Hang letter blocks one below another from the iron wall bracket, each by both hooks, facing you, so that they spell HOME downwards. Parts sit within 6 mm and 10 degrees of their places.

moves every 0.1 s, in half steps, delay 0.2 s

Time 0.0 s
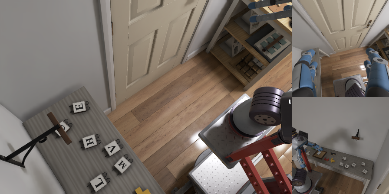C566 R606621376462575554588511546126t518426647i518574647m482574647r482426647e704624311

hold
B500505505
B500518516
B501534530
B503546539
B504549542
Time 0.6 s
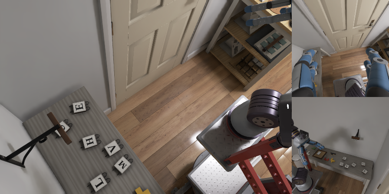C566 R599621371460575553586511549126t518426647i518574647m482574647r482426647e702624309

B504544538
B504531528
B502514514
hold
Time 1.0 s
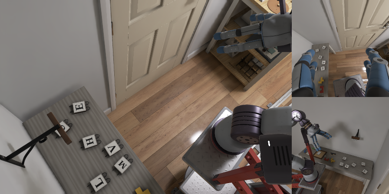C566 R574621348455575548580511559126t518426647i518574647m482574647r482426647e683624299

hold
hold
hold
hold
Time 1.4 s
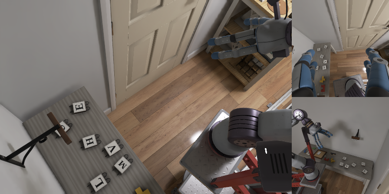C566 R572621346454575547579511560126t518426647i518574647m482574647r482426647e679624297

hold
R500502500
R498510501e499510507
R497520502e499524519
R497530504e499538531
R500540500e502548540
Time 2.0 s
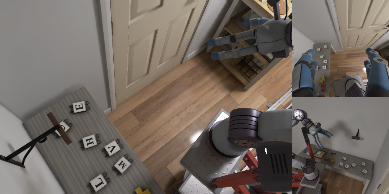C566 R572622346454575547579511560126t518426647i518574647m482574647r482426647e680625297

R500550500e505552545
R500550500e505552545
R500546500e501548547
R500542500e499546551
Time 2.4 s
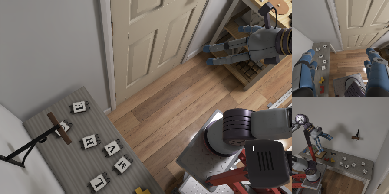C566 R571631346454575547579511560126t518426647i518574647m482574647r482426647e680635305

R500538500e495544553
R500540500e494544556
R500538500e493544557
R500540500e491544558
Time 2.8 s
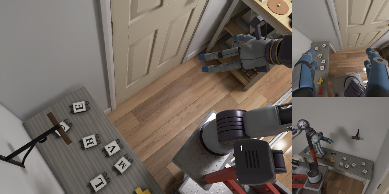C566 R571640346454575547579511560126t518426647i518574647m482574647r482426647e680645316

R502542499e489544559
R500540500e487544560
R500540500e483544560
R502542499e481544561
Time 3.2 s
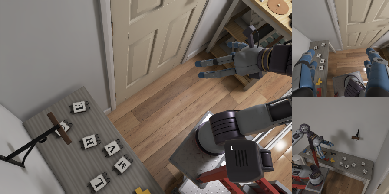C566 R571649346454575547579511560126t518426647i518574647m482574647r482426647e679655329

R502540499e481542556
R499538498e478540551
R500540500e477540549
R502542499e478542547
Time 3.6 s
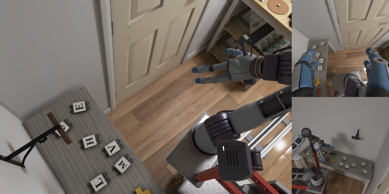C566 R572658346454575547579511560126t518426647i518574647m482574647r482426647e675664342

R502540499e476540543
R499538498e476538539
R500532500e476536532
R502522499e478530522
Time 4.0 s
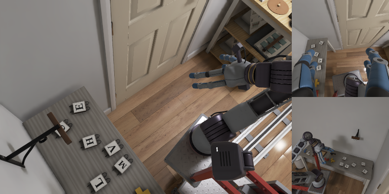C566 R572666346454575547579511560126t518426647i518574647m482574647r482426647e670673353

R501512497e486516512
hold
hold
hold
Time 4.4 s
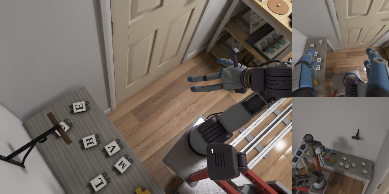C566 R572671346454575547579511560126t518426647i518574647m482574647r482426647e666680358

R486514496501496497500t500501500
R468530492500490496500t500504500i500496500m500496500r500504500
R448550485500484496500t500507500i500493500m500493500r500507500
R433564482500478496500t500509500i500490500m500490500r500510500
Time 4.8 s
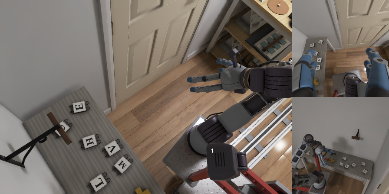C566 R571672345454575547579511561126t518426647i518574647m482574647r482426647e668679355

R422574479499474494500t500510500i500490500m500490500r500510500
R419576479499474494500t500508500i500490500m500490500r500510500
R418578480501474493500t500506500i500490500m500490500r500510500
R418576480501474493500t500505500i500490500m500490500r500510500
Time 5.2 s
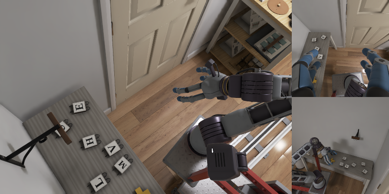C566 R557685342451578540570507571110t518437647i518563647m482563647r482437647e672677335

R418576477499474494500t500506500i500496500m500496500r500504500
R418578477499472494500t500507500i500496500m500496500r500504500
R418578480499472494500t500503501i500490500m500490500r500510500
R418576480498474492500t500497500i500500499m500500499r500500499
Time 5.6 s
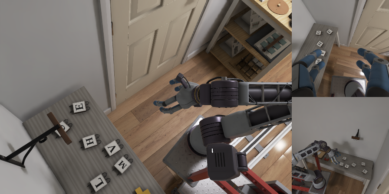C566 R540702337450581531556503583091t518445647i518552647m482552647r482448647e664670327

R417576478500474491500t500499500i500501500m500501500r500499500
R417578478501474493500t500501499i500500499m500500499r500500499
R419578479499474494500t500504499i500501500m500501500r500499500
R419576479499472494500
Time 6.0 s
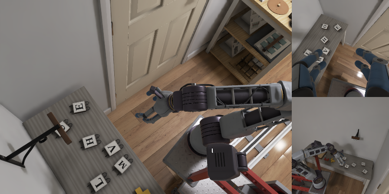C566 R522718332450584521539500592087t518446647i518549647m482549647r482451647e648662323

R418576480499472494500
R417576478499474494500
R417578478501474493500
R417576478501474493500
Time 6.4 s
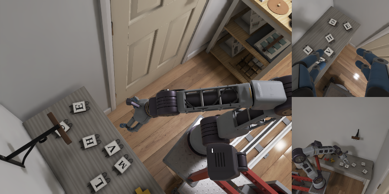C566 R505735327452587511520499598083t518450646i518549647m482549647r482451647e627656321

R415576479499474494500
R415576479499474494500
R417578478499474494500
R417576478501474493500
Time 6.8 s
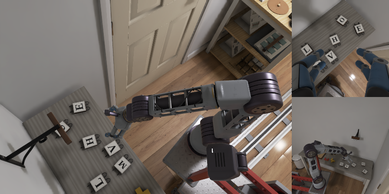C566 R487751322456590503502498600083t518450646i518550647m482550647r482450647e601655321

R417576478501474493500
R421576478499474494500
R432574481499476494500
R444568486499478494500
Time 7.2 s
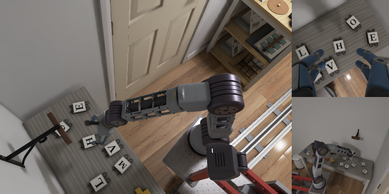C566 R469768317462592495483498598083t518450646i518550647m482550647r482450647e575660321

R463554491498484497500
R481536495499490498500
R494516497
hold
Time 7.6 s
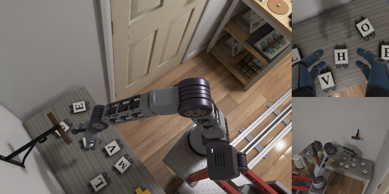C566 R458783313468594489468500595083t518450646i518550647m482550647r482450647e556668322

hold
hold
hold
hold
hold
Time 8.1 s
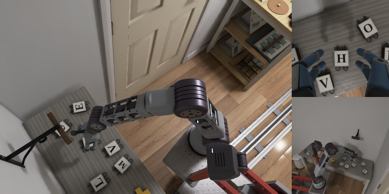C566 R457785313468594488466500594083t518450646i518550647m482550647r482450647e554669322

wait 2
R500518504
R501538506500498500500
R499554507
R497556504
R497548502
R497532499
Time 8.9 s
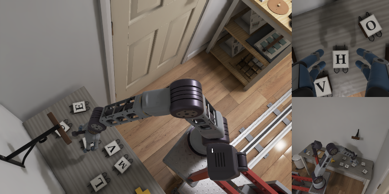C566 R457791314468594488465500594083t518450646i518550647m482550647r482450647e550672322

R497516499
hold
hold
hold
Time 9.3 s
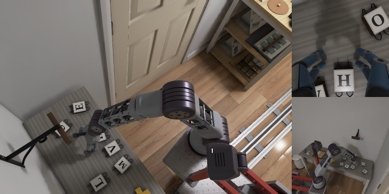C566 R456799314468594488465500594083t518450646i518550647m482550647r482450647e546675322

hold
R500480500
R505462502
R528466517501498502500
R550486532
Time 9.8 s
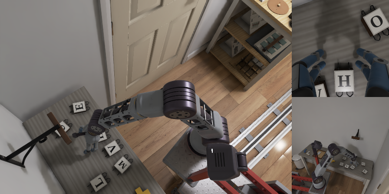C566 R456796314468594488465500594083t518450646i518550647m482550647r482450647e547674322

R554506536498498501500
R544524530500498500500
R525532516
R506526503
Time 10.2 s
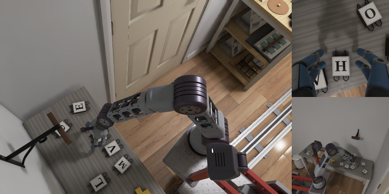C566 R466795320467594487464500593083t518450646i518550647m482550647r482450647e554669325

R498516501
hold
hold
hold
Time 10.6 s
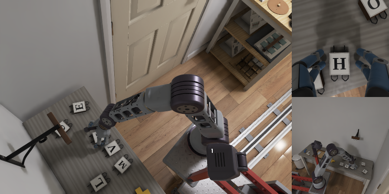C566 R467799322468594488463500593083t518450646i518550647m482550647r482450647e553670326

hold
Rm500485500r500515500
Rm500489501r500511501
Rm500491502r500509502
Rm500493502r500507502
Rm500491501r500509501
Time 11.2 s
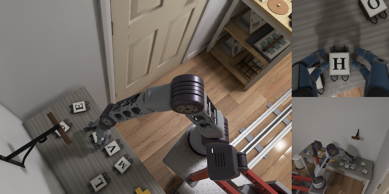C566 R467799322468594488463500593083t518450646i518550647m482539647r482460647e553670326

Rm500490501r500510501
Rm500490500r500511500
Rm500489500r500512500
Rm500488499
hold
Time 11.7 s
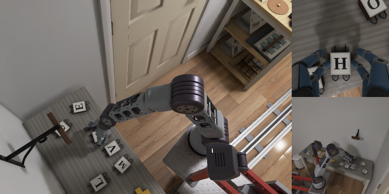C566 R467799322468594488463500593083t518450646i518550647m482535650r482465650e553670326

hold
R500480500497498506500
R500458500493498513500
R502438499488496520500
R504430495486496524500
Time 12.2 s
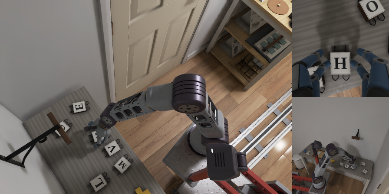C566 R467796322465593486463500593083t518450646i518550647m482534650r482465651e554670326

R506426494485496527500
R505428493485494527500
R503426494483494530500
R505422493481494531500
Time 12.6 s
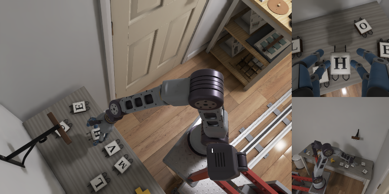C566 R468781320450583475460503591083t518450646i518550647m482534650r482465651e566663327

R505418493482494533500
R504418491480494534500
R504418491481494536500
R504418491481494536500
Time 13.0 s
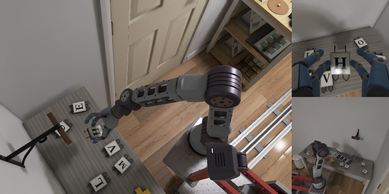C566 R469763318434565463455505589083t518450646i518550647m482534650r482465651e578659328

R504418491480494534500
R502420492482494533500
R504418491482494533500
R504418491480494534500
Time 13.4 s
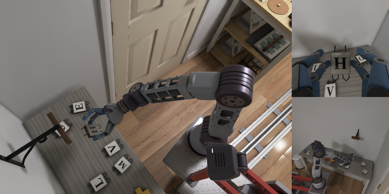C566 R469745316423541452450506586083t518450646i518550647m482534650r482465651e586657328

R504420491480494534500
R504420491481492536500
R503420489481492536500
R501420490480494534500
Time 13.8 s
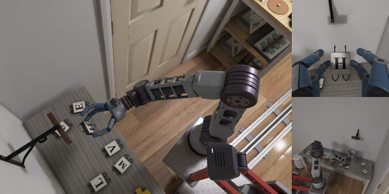C566 R470726314418514444444505583083t518450646i518550647m482534650r482465651e590656327

R501420490480494534500
R500422488482494533500
R493430483483494530500
R485440481483494528500
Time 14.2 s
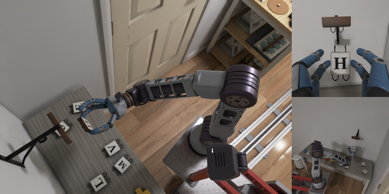C566 R471708312421485441440503580083t518450646i518550647m482534650r482465651e590656327

R480462481488496520500
R481480483492498511500
R488492491
R494498497
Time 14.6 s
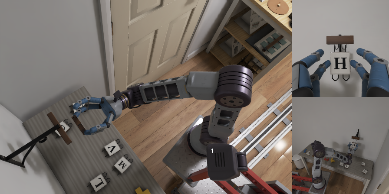C566 R468697308427466440437500578083t518450646i518550647m482534650r482465651e586657328

hold
R500500500501500502500
hold
hold
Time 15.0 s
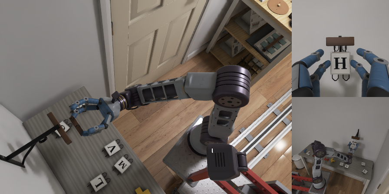C566 R467696307427465441437500577083t518450646i518550647m482534650r482465651e584657327

hold
R483502486498500501500
R468504475498498501500
R463506470498498501500
R467504473
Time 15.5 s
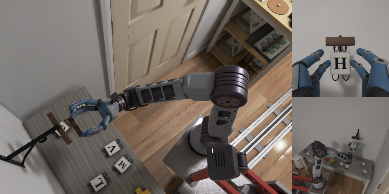C566 R464696305428464441436500577083t518450646i518550647m482534650r482465651e583658328

R472504479
R481508486
R492512493
R499518498
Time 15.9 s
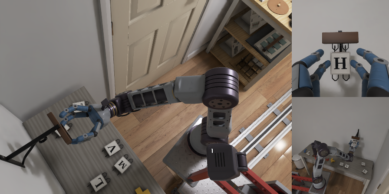C566 R458697300429463440436500577083t518450646i518550647m482534650r482465651e576660327

hold
hold
R500500500
hold
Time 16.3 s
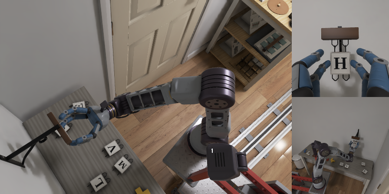C566 R457700299428464441436500577083t518450646i518550647m482534650r482465651e574660327

hold
Rm500510500r500490500
Rm500516500r500484500
Rm500516500r500484500
Rm500512498r500489498
Rm500505497r500495497
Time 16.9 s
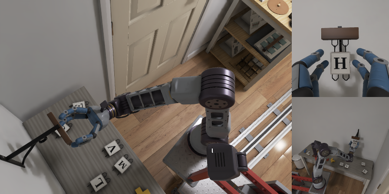C566 R457700299428464440436500577083t518450646i518550647m482545650r482454651e574660327

Rm500503497r500496497
Rm500500498r500499498
Rm500499499r500502499
Rr500502499
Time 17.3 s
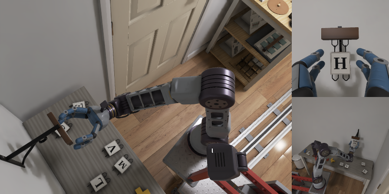C566 R457700299428464440436500577083t518450646i518550647m482552648r482447648e574660327

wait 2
R517500514504500495500
R532502525509498491500
R535512538515498485500
R521534541521498479500
R495558537523498476500
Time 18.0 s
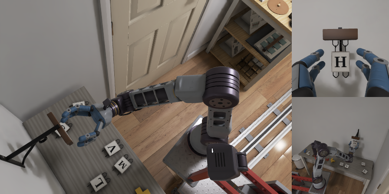C566 R461700302428468439436500577083t518451646i518550647m482551647r482449647e578659327

R470580528526498472500
R457590526526496472500
R456588527526496472500
R455590525526498472500
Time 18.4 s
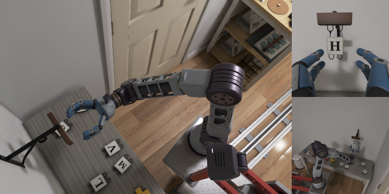C566 R460713309425491434434498575083t518450646i518550647m482551647r482449647e579659330

R456588524526498472500
R456588524526498472500
R455588525526498472500
R455586523526498472500
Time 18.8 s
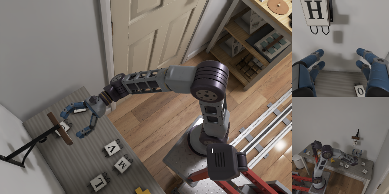C566 R451733315428518433432497573083t518450646i518550647m482551647r482449647e568663335

R456586524527498471500
R458580523528498473500
R458578523527498474500
R459572521526498472500
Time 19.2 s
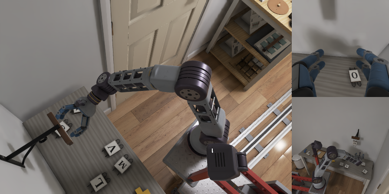C566 R441752320436545438430497571083t518450646i518550647m482551647r482449647e556669338

R459568521526498472500
R461562520527498474500
R462558521527498474500
R464554518526498472500
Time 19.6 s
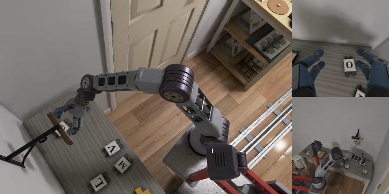C566 R432769325448568448427498569083t518450646i518550647m482551647r482449647e545678339

R465552515524498473500
R468554509523498476500
R471554502521498479500
R480544497516500487500
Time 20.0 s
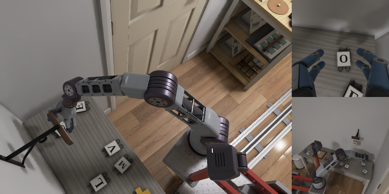C566 R425782329464585461426499567083t518450646i518550647m482551647r482449647e532688338

R488530495510500492500
R495514496
hold
hold
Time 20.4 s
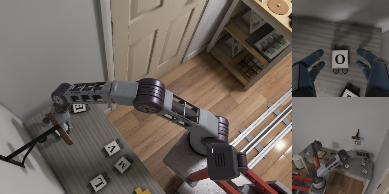C566 R421791329474592472425499566083t518450646i518550647m482551647r482449647e524697335

hold
hold
R499516498
R498532497
R497538495499500498500
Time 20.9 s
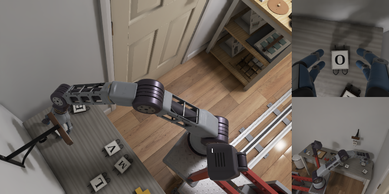C566 R421792329474593472425499566083t518450646i518550647m482551647r482449647e524698335

R498528497
R499516498
hold
hold
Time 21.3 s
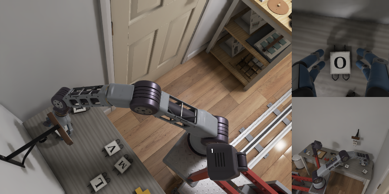C566 R420799328475593472425500566083t518450646i518550647m482551647r482449647e522701335

R500500500
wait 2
Rm500485500r500515500
Rm500487501r500513501
Rm500490502r500510502
Rm500492502r500508502
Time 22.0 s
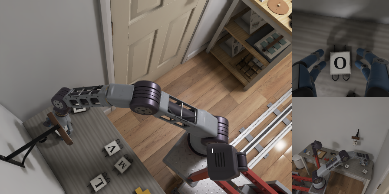C566 R420799328475593472425500566083t518450646i518550647m482544647r482456647e522701335

Rm500491501r500509501
Rm500489500r500511500
Rm500489500r500511500
Rm500488500r500511500
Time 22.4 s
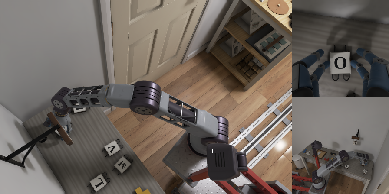C566 R420799328475593472425500566083t518450646i518550647m482535649r482465649e522701335

Rm500489499
Rr500511499
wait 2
R500482500496500505500
R503460498490500510500
R514440497485502518500
R526434493479502523500
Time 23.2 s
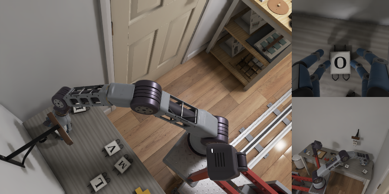C566 R420796328473591470425500566083t518450646i518550647m482534650r482465650e522700335

R537434488475502525500
R542442486473502526500
R546444484473502526500
R546444484474504528500
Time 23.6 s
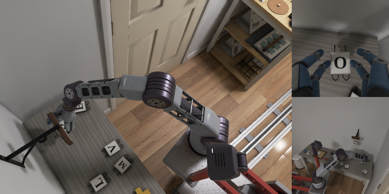C566 R426783325458580456426499568083t518450646i518550647m482534650r482465650e532688337

R544444485474504528500
R544444485473502526500
R543446483473502526500
R543444483474502528500
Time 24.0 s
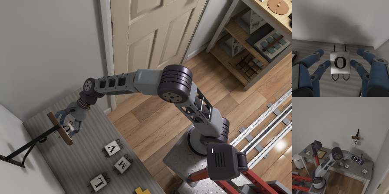C566 R435770322443560444429497570083t518450646i518550647m482534650r482465650e545677338

R543444483474502528500
R543444483473502526500
R542446481473502526500
R542446481474502528500
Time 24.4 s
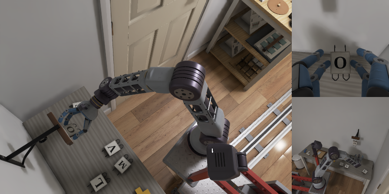C566 R444757318432536436431497572083t518450646i518550647m482534650r482465650e554671339

R543446483474502528500
R543446483474502528500
R542446481474502528500
R541446479474502528500
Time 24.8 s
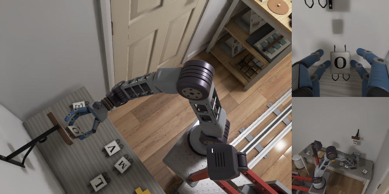C566 R454744314426509433433498574083t518450646i518550647m482534650r482465650e560668338

R541448479473502526500
R539448480473502526500
R526452476475502525500
R510460474480502522500
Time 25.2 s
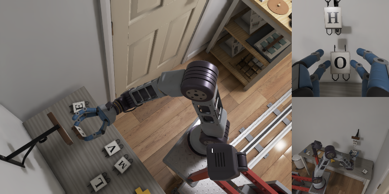C566 R463732310426482436435499576083t518450646i518550647m482534650r482465650e562666336

R495472475486500517500
R488484482491500509500
R490494490496500505500
hold
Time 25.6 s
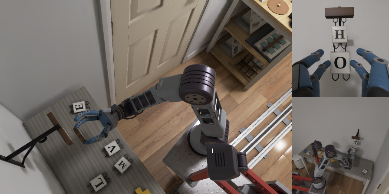C566 R464724305429463440436500576083t518450646i518550647m482534650r482465650e561667333

hold
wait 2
R487498489498500501500
R475498480497500504500
R474500478497500504500
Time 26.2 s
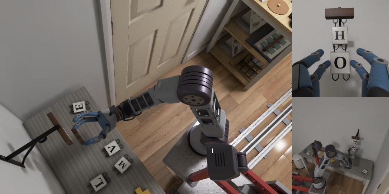C566 R464723305429462441436500577083t518450646i518550647m482534650r482465650e559667332

R477500483
R483504486
R489508492
R495514496
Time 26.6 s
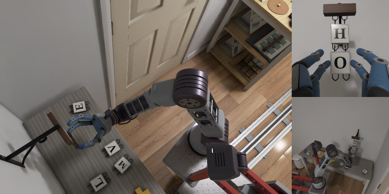C566 R459723300430460441436500576083t518450646i518550647m482534650r482465650e555669330

R499516498
R500510500
hold
hold
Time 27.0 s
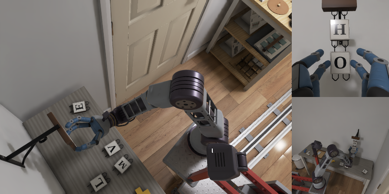C566 R457726299430460441436500577083t518450646i518550647m482534650r482465650e552671330

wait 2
Rm500516500r500484500
hold
Rm500516499r500484499
Rm500510498r500491498
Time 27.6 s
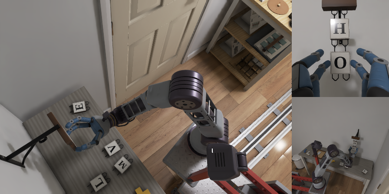C566 R457726299430460441436500577083t518450646i518550647m482536650r482463650e552671330

Rm500504497r500497497
Rr500499498
Rm500499498r500501498
Rm500499499r500501499
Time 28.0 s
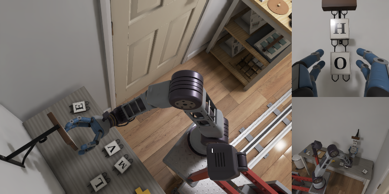C566 R457726299430460441436500577083t518450646i518550647m482552649r482448649e552671330

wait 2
R517500514504500495500
R535502526510500490500
R549506530515498482500
R552518524520498478500
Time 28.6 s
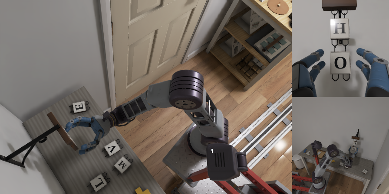C566 R458726300429461441436500576083t518450646i518550647m482551647r482449647e554670330

R546530509523498476500
R536542491524498473500
R531548482525496470500
R531548482527496471500
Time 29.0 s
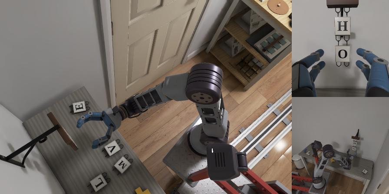C566 R468730305426480436435499576083t518450646i518550647m482551647r482449647e567664333

R531548482527498471500
R531548482526498472500
R531548482526498472500
R530548481527498471500
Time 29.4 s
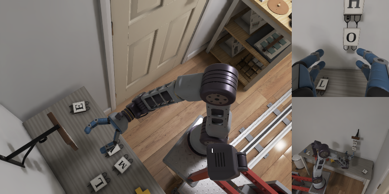C566 R475741301426508433433498574083t518450646i518550647m482551647r482449647e577660330

R529548479526496469500
R530548481526496469500
R530548481526498472500
R532548480526498472500
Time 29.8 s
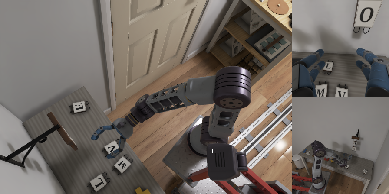C566 R482753297432536436431498573083t518450646i518550647m482551647r482449647e585657326

R530550481526498469500
R530548481527496471500
R529548482526496472500
R528548480526498472500
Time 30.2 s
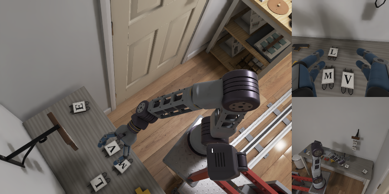C566 R489764294443561445430498571083t518450646i518550647m482551647r482449647e590656323

R528548480526498472500
R526546481524498473500
R523546483520498475500
R521546484520498478500
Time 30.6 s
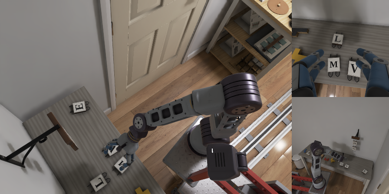C566 R496775290458580458428498569083t518450646i518550647m482551647r482449647e589656320

R516550484521498479500
R507550484519498480500
R499544487513498486500
R498532492509500491500
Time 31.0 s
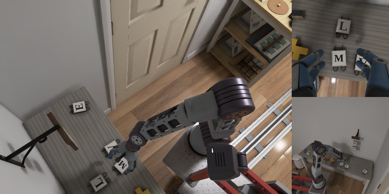C566 R501785287472592471427499568083t518450646i518550647m482551647r482449647e582658317

R498516497
hold
hold
hold
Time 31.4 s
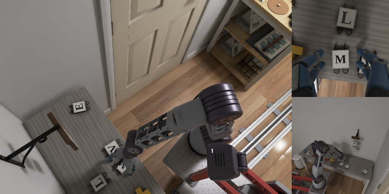C566 R501792285480595478426500568083t518450646i518550647m482551647r482449647e574660314

hold
R499516498
R496530497500498500500
R496532497
R497524499
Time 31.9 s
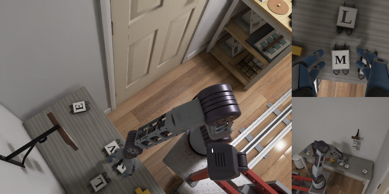C566 R501795285480595478426500567083t518450646i518550647m482551647r482449647e573661314

R499514498
hold
R500500500
hold
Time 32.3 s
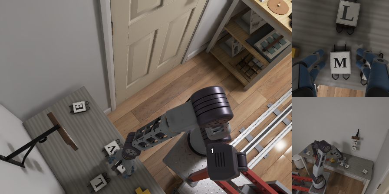C566 R500799284480595477426500567083t518450646i518550647m482551647r482449647e568663312

hold
Rm500485500r500515500
Rm500487501r500514501
Rm500490502r500510502
Rm500492502r500508502
Rm500491501r500509501
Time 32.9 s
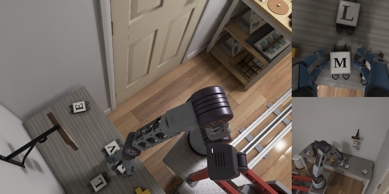C566 R500799284480595477426500567083t518450646i518550647m482541647r482459647e568663312

Rm500489500r500511500
Rm500488500r500512500
Rr500512499
hold
hold
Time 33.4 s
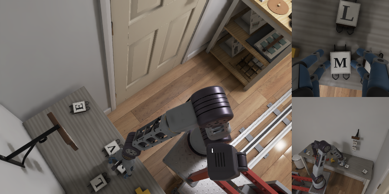C566 R500799284480595477426500567083t518450646i518550647m482535650r482465650e568663312

R500480500494500506500
R498458501488500511500
R495448507485502515500
R491454512483502519500
R486464512481502520500
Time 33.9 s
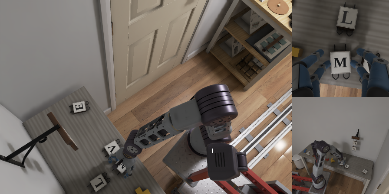C566 R500794284476593473426500567083t518450646i518550647m482535650r482465650e572661314

R481472515481502520500
R478474519481502520500
R477470520479502523500
R475468521476502527500
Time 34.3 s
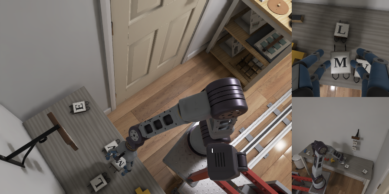C566 R497786287464585462427499568083t518450646i518550647m482535650r482465650e579659318

R470466524475504530500
R469466526474504531500
R471464526473504529500
R470464524473504529500
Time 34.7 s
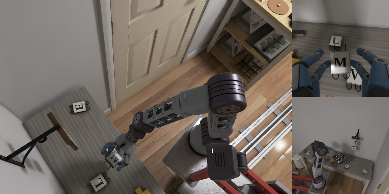C566 R491779291449569449428498570083t518450646i518550647m482535650r482465650e579659322

R470466524474502531500
R470466524474502531500
R470466524474504531500
R470466524473504529500
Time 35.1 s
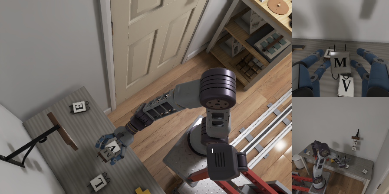C566 R484771296435545439431498572083t518450646i518550647m482535650r482465650e573661327

R470468524471502530500
R471468521471502530500
R468468520474504531500
R468466520474504531500
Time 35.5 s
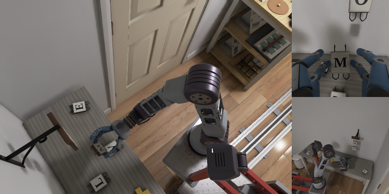C566 R477762301427517434433498574083t518450646i518550647m482535650r482465650e563666333

R470468519473502529500
R465468511473502526500
R463470500477502524500
R467478491485500518500
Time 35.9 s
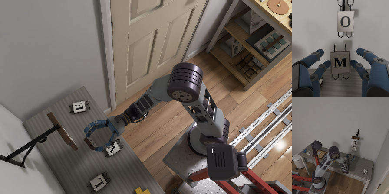C566 R470754305424488436435499576083t518450646i518550647m482535650r482465650e551673338

R477488488490500510500
R488494491
hold
hold
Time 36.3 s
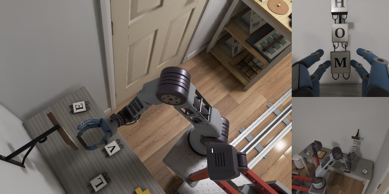C566 R463749304427470439436501577083t518450646i518550647m482535650r482465650e543678337

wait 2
R488498491497502504500
R476496481497502506500
R474498478
R480500484
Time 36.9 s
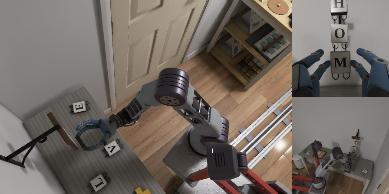C566 R462748303427468440436501577083t518450646i518550647m482535650r482465650e542679336

R487504489500502500500
R492508493
R495512496
R499514498
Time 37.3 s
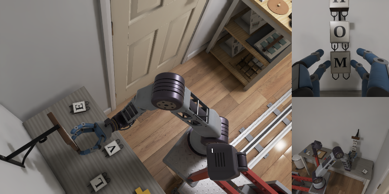C566 R458748300427467441437500578083t518450646i518550647m482535650r482465650e539681333

R500510500
hold
hold
hold
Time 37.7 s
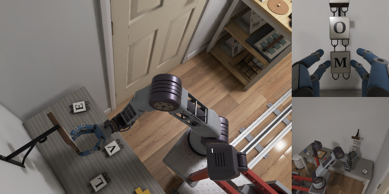C566 R457751299427467441437500578083t518450646i518550647m482535650r482465650e537683332

hold
Rm500516500r500484500
hold
Rm500516499r500484499
R500502500m500509498r500490498
Rm500504497r500496497
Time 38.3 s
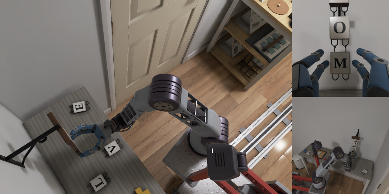C566 R457751299427467441437500578083t518450646i518550647m482545651r482456651e537683332

hold
Rm500500498r500501498
Rm500498499r500501499
hold
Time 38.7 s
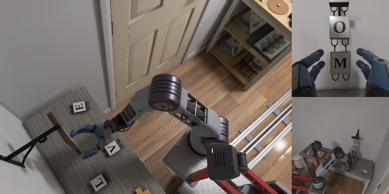C566 R457751299427467441437500578083t518450646i518550647m482552648r482448648e537683332

hold
R517498514502500495500
R533500527505502488500
R540502542510504481500
R532510549513506474500
R510516551515506469500
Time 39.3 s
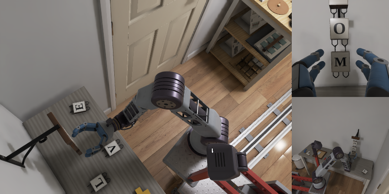C566 R460751302425470441438502578083t518450646i518550647m482551647r482449647e540680334

R488524548515506466500
R479524548517508465500
R478526547517508465500
R478526547517506465500
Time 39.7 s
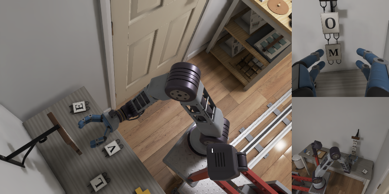C566 R462755313419493442442506581083t518450646i518550647m482551647r482449647e552673339

R478526547517508465500
R478524547517508465500
R477526545515508466500
R475526546515508466500
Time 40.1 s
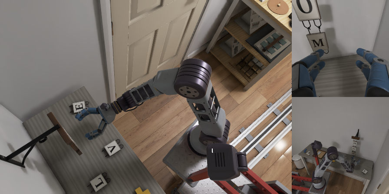C566 R457762323418521448448509585083t518450646i518550647m482551647r482449647e559669339

R475526546517508465500
R476526548517508465500
R477526545517508465500
R477526545516506468500
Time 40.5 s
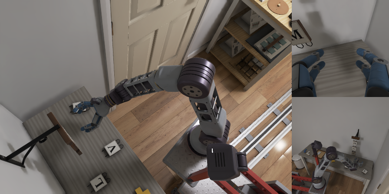C566 R452768333424547456455510589083t518450646i518550647m482551647r482449647e560668340

R476526543516506468500
R478524542515508469500
R479522539516508471500
R479524539516506471500
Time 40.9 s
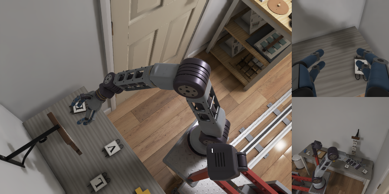C566 R447775343436569467461509592083t518450646i518550647m482551647r482449647e557670340

R476526539515506469500
R477530540515508469500
R477534540516508468500
R476540534515508469500
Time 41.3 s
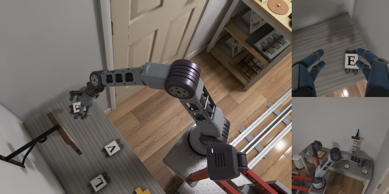C566 R443780352451585478467506594083t518450646i518550647m482551647r482449647e549675342

R477544524513506474500
R484540513511504482500
R491530505506502490500
R496516500
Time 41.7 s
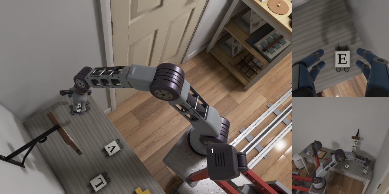C566 R438789360470595490473502596083t518450646i518550647m482551647r482449647e538684343

R499506498501500497500
hold
R500500500
hold
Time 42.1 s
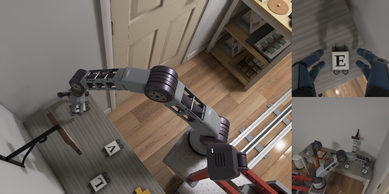C566 R437793360475596493474500597083t518450646i518550647m482551647r482449647e534688343

hold
R496514500
R493530499
R492534498
R495526498501500502500
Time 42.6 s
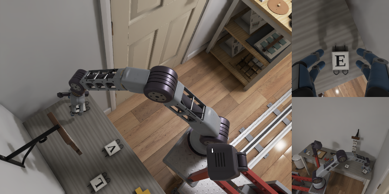C566 R437794360475597493474500597083t518450646i518550647m482551647r482449647e534688343

R496514500
hold
hold
hold
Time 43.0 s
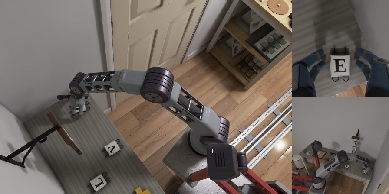C566 R435799360474596494474500597083t518450646i518550647m482551647r482449647e531691344

hold
Rm500485500r500515500
Rm500487501r500513501
Rm500490502r500510502
Rm500491502r500508502
Rm500490501r500509501
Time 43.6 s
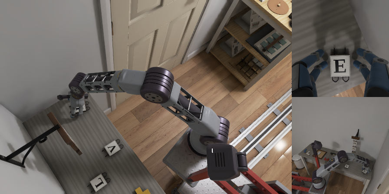C566 R435799360474596494474500597083t518450646i518550647m482541647r482459647e531691344

Rm500489500r500511500
Rm500488499r500511500
Rm500488499r500511500
hold
hold
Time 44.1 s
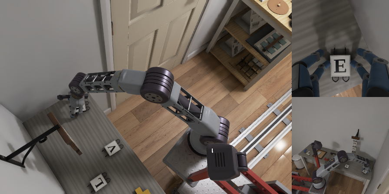C566 R435799360474596494474500597083t518450646i518550647m482534650r482465650e531691344

R502480499497498506500
R503460496493496513500
R511452482489494522500
R520460466485494527500
R527466455484494529500
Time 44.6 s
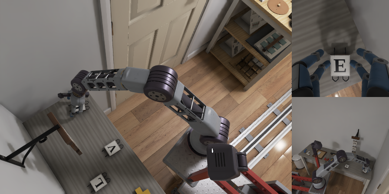C566 R435794359468594490472501596083t518450646i518550647m482534650r482464650e534688344

R530478451486494528500
R528486452488494527500
R526490456487494526500
R523490460488494523500
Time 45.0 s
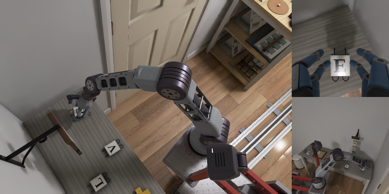C566 R441787349450584478467505594083t518450646i518550647m482534650r482464650e544678342

R524488461488494523500
R525488459487492526500
R525488459486492528500
R527488458484492532500
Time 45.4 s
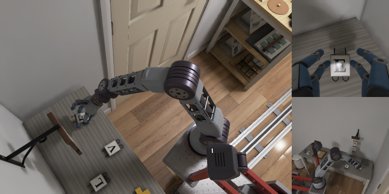C566 R446785340438571468462508592083t518450646i518550647m482534650r482464650e550674340

R528488457483492535500
R527488458485494534500
R526488460484494532500
R526488460482492533500
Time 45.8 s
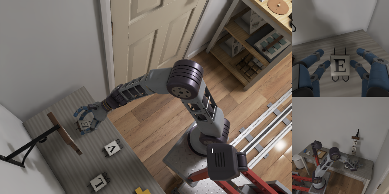C566 R452782330426551457455509589083t518450646i518550647m482534650r482464650e552672341

R525490463483490535500
R525492463485490534500
R524492466485492534500
R523490464483492535500
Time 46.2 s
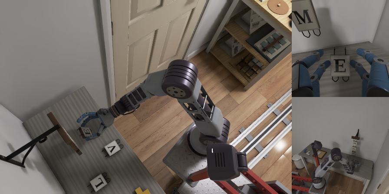C566 R457778322419526448448508585083t518450646i518550647m482534650r482464650e549675342

R523492464483492535500
R523492464482492533500
R522490462484490532500
R511488462485490531500
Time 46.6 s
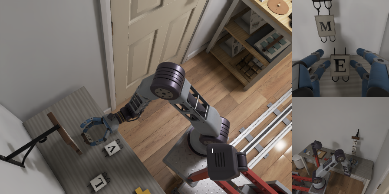C566 R463775314418499442442505581083t518450646i518550647m482534650r482464650e540683344

R498488464487492526500
R488490470490494519500
R486492478493496513500
R490496487
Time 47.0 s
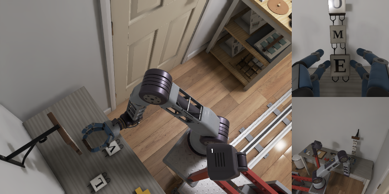C566 R465772307424477439437501578083t518450646i518550647m482534650r482464650e530692342

R497498495498500501500
hold
hold
hold
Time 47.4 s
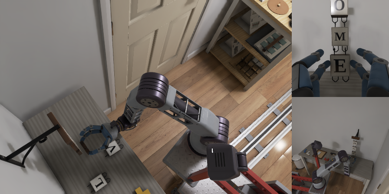C566 R463771304426472439436500577083t518450646i518550647m482534650r482464650e527695340

R486502492499498503500
R475502484
R473502481499498503500
R480500484
R484504488
R489508492
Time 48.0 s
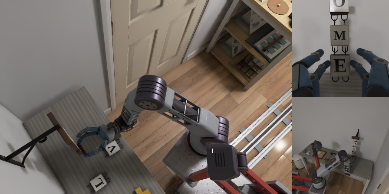C566 R459771301427471438435500576083t518450646i518550647m482534650r482464650e525696338

R494514497
R500516500
hold
hold
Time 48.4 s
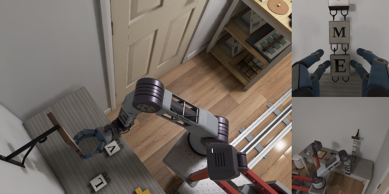C566 R457773300427471438435500576083t518450646i518550647m482534650r482464650e524698336

hold
hold
hold
Rm500516500r500484500
hold
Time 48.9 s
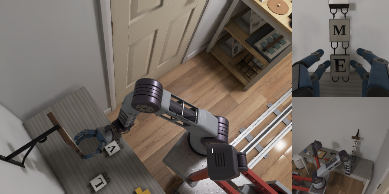C566 R457774300427471438435500576083t518450646i518550647m482534650r482464650e523699337

Rm500516500r500484499
Rm500510498r500492497
Rm500504497
Rm500503498r500499498
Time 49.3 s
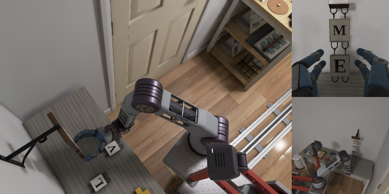C566 R457774300427471438435500576083t518450646i518550647m482549650r482449650e523699337

Rm500500498r500501498
Rm500499499r500502499
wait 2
R516500512t500497500i500503500m500502499r500498499
R533498527t500493500i500507500m500506499r500495499
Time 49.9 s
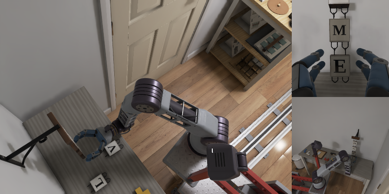C566 R457774300427471438435500576083t518451646i518550647m482551647r482449647e523699337

R549482539t500490500i500510500m500509500r500492500
R557462544t500489500i500511500m500511500r500490500
R554436543t500490500i500510500m500510500r500490500
R547418535m500506500
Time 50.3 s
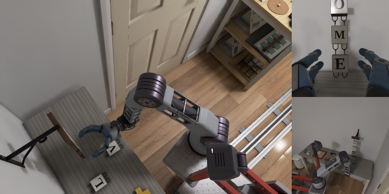C566 R465772306427471438435500576100t518442646i518558647m482558647r482443647e526697341

R544408533
R544406533
R544406533t500501500
R543408531
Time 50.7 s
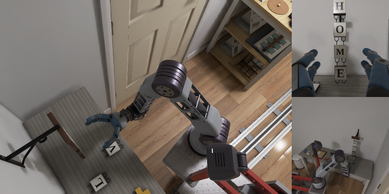C566 R475754314427471438435500576116t518434646i518566647m482566647r482435647e541682346

R537418530
R532430525
R522450520
R515468510
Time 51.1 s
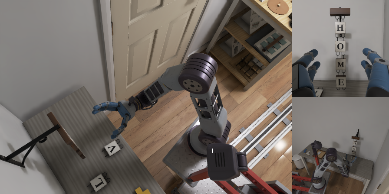C566 R483735321427471438435500576115t518435646i518566647m482566647r482435647e562668344

R506484506
hold
R500500500
hold
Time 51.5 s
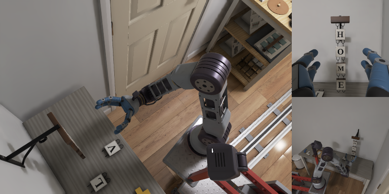C566 R486729324427471438435500576115t518435646i518566647m482566647r482435647e571663342

hold
hold
hold
hold
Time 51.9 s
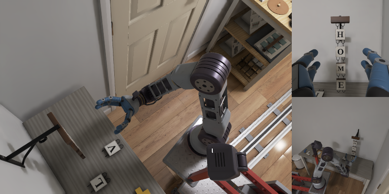C566 R486729324427471438435500576115t518435646i518566647m482566647r482435647e571663342

hold
hold
hold
hold
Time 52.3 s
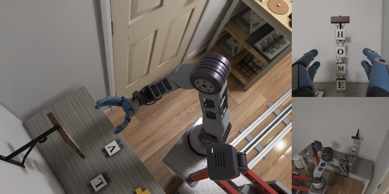C566 R486729324427471438435500576115t518435646i518566647m482566647r482435647e571663342

done
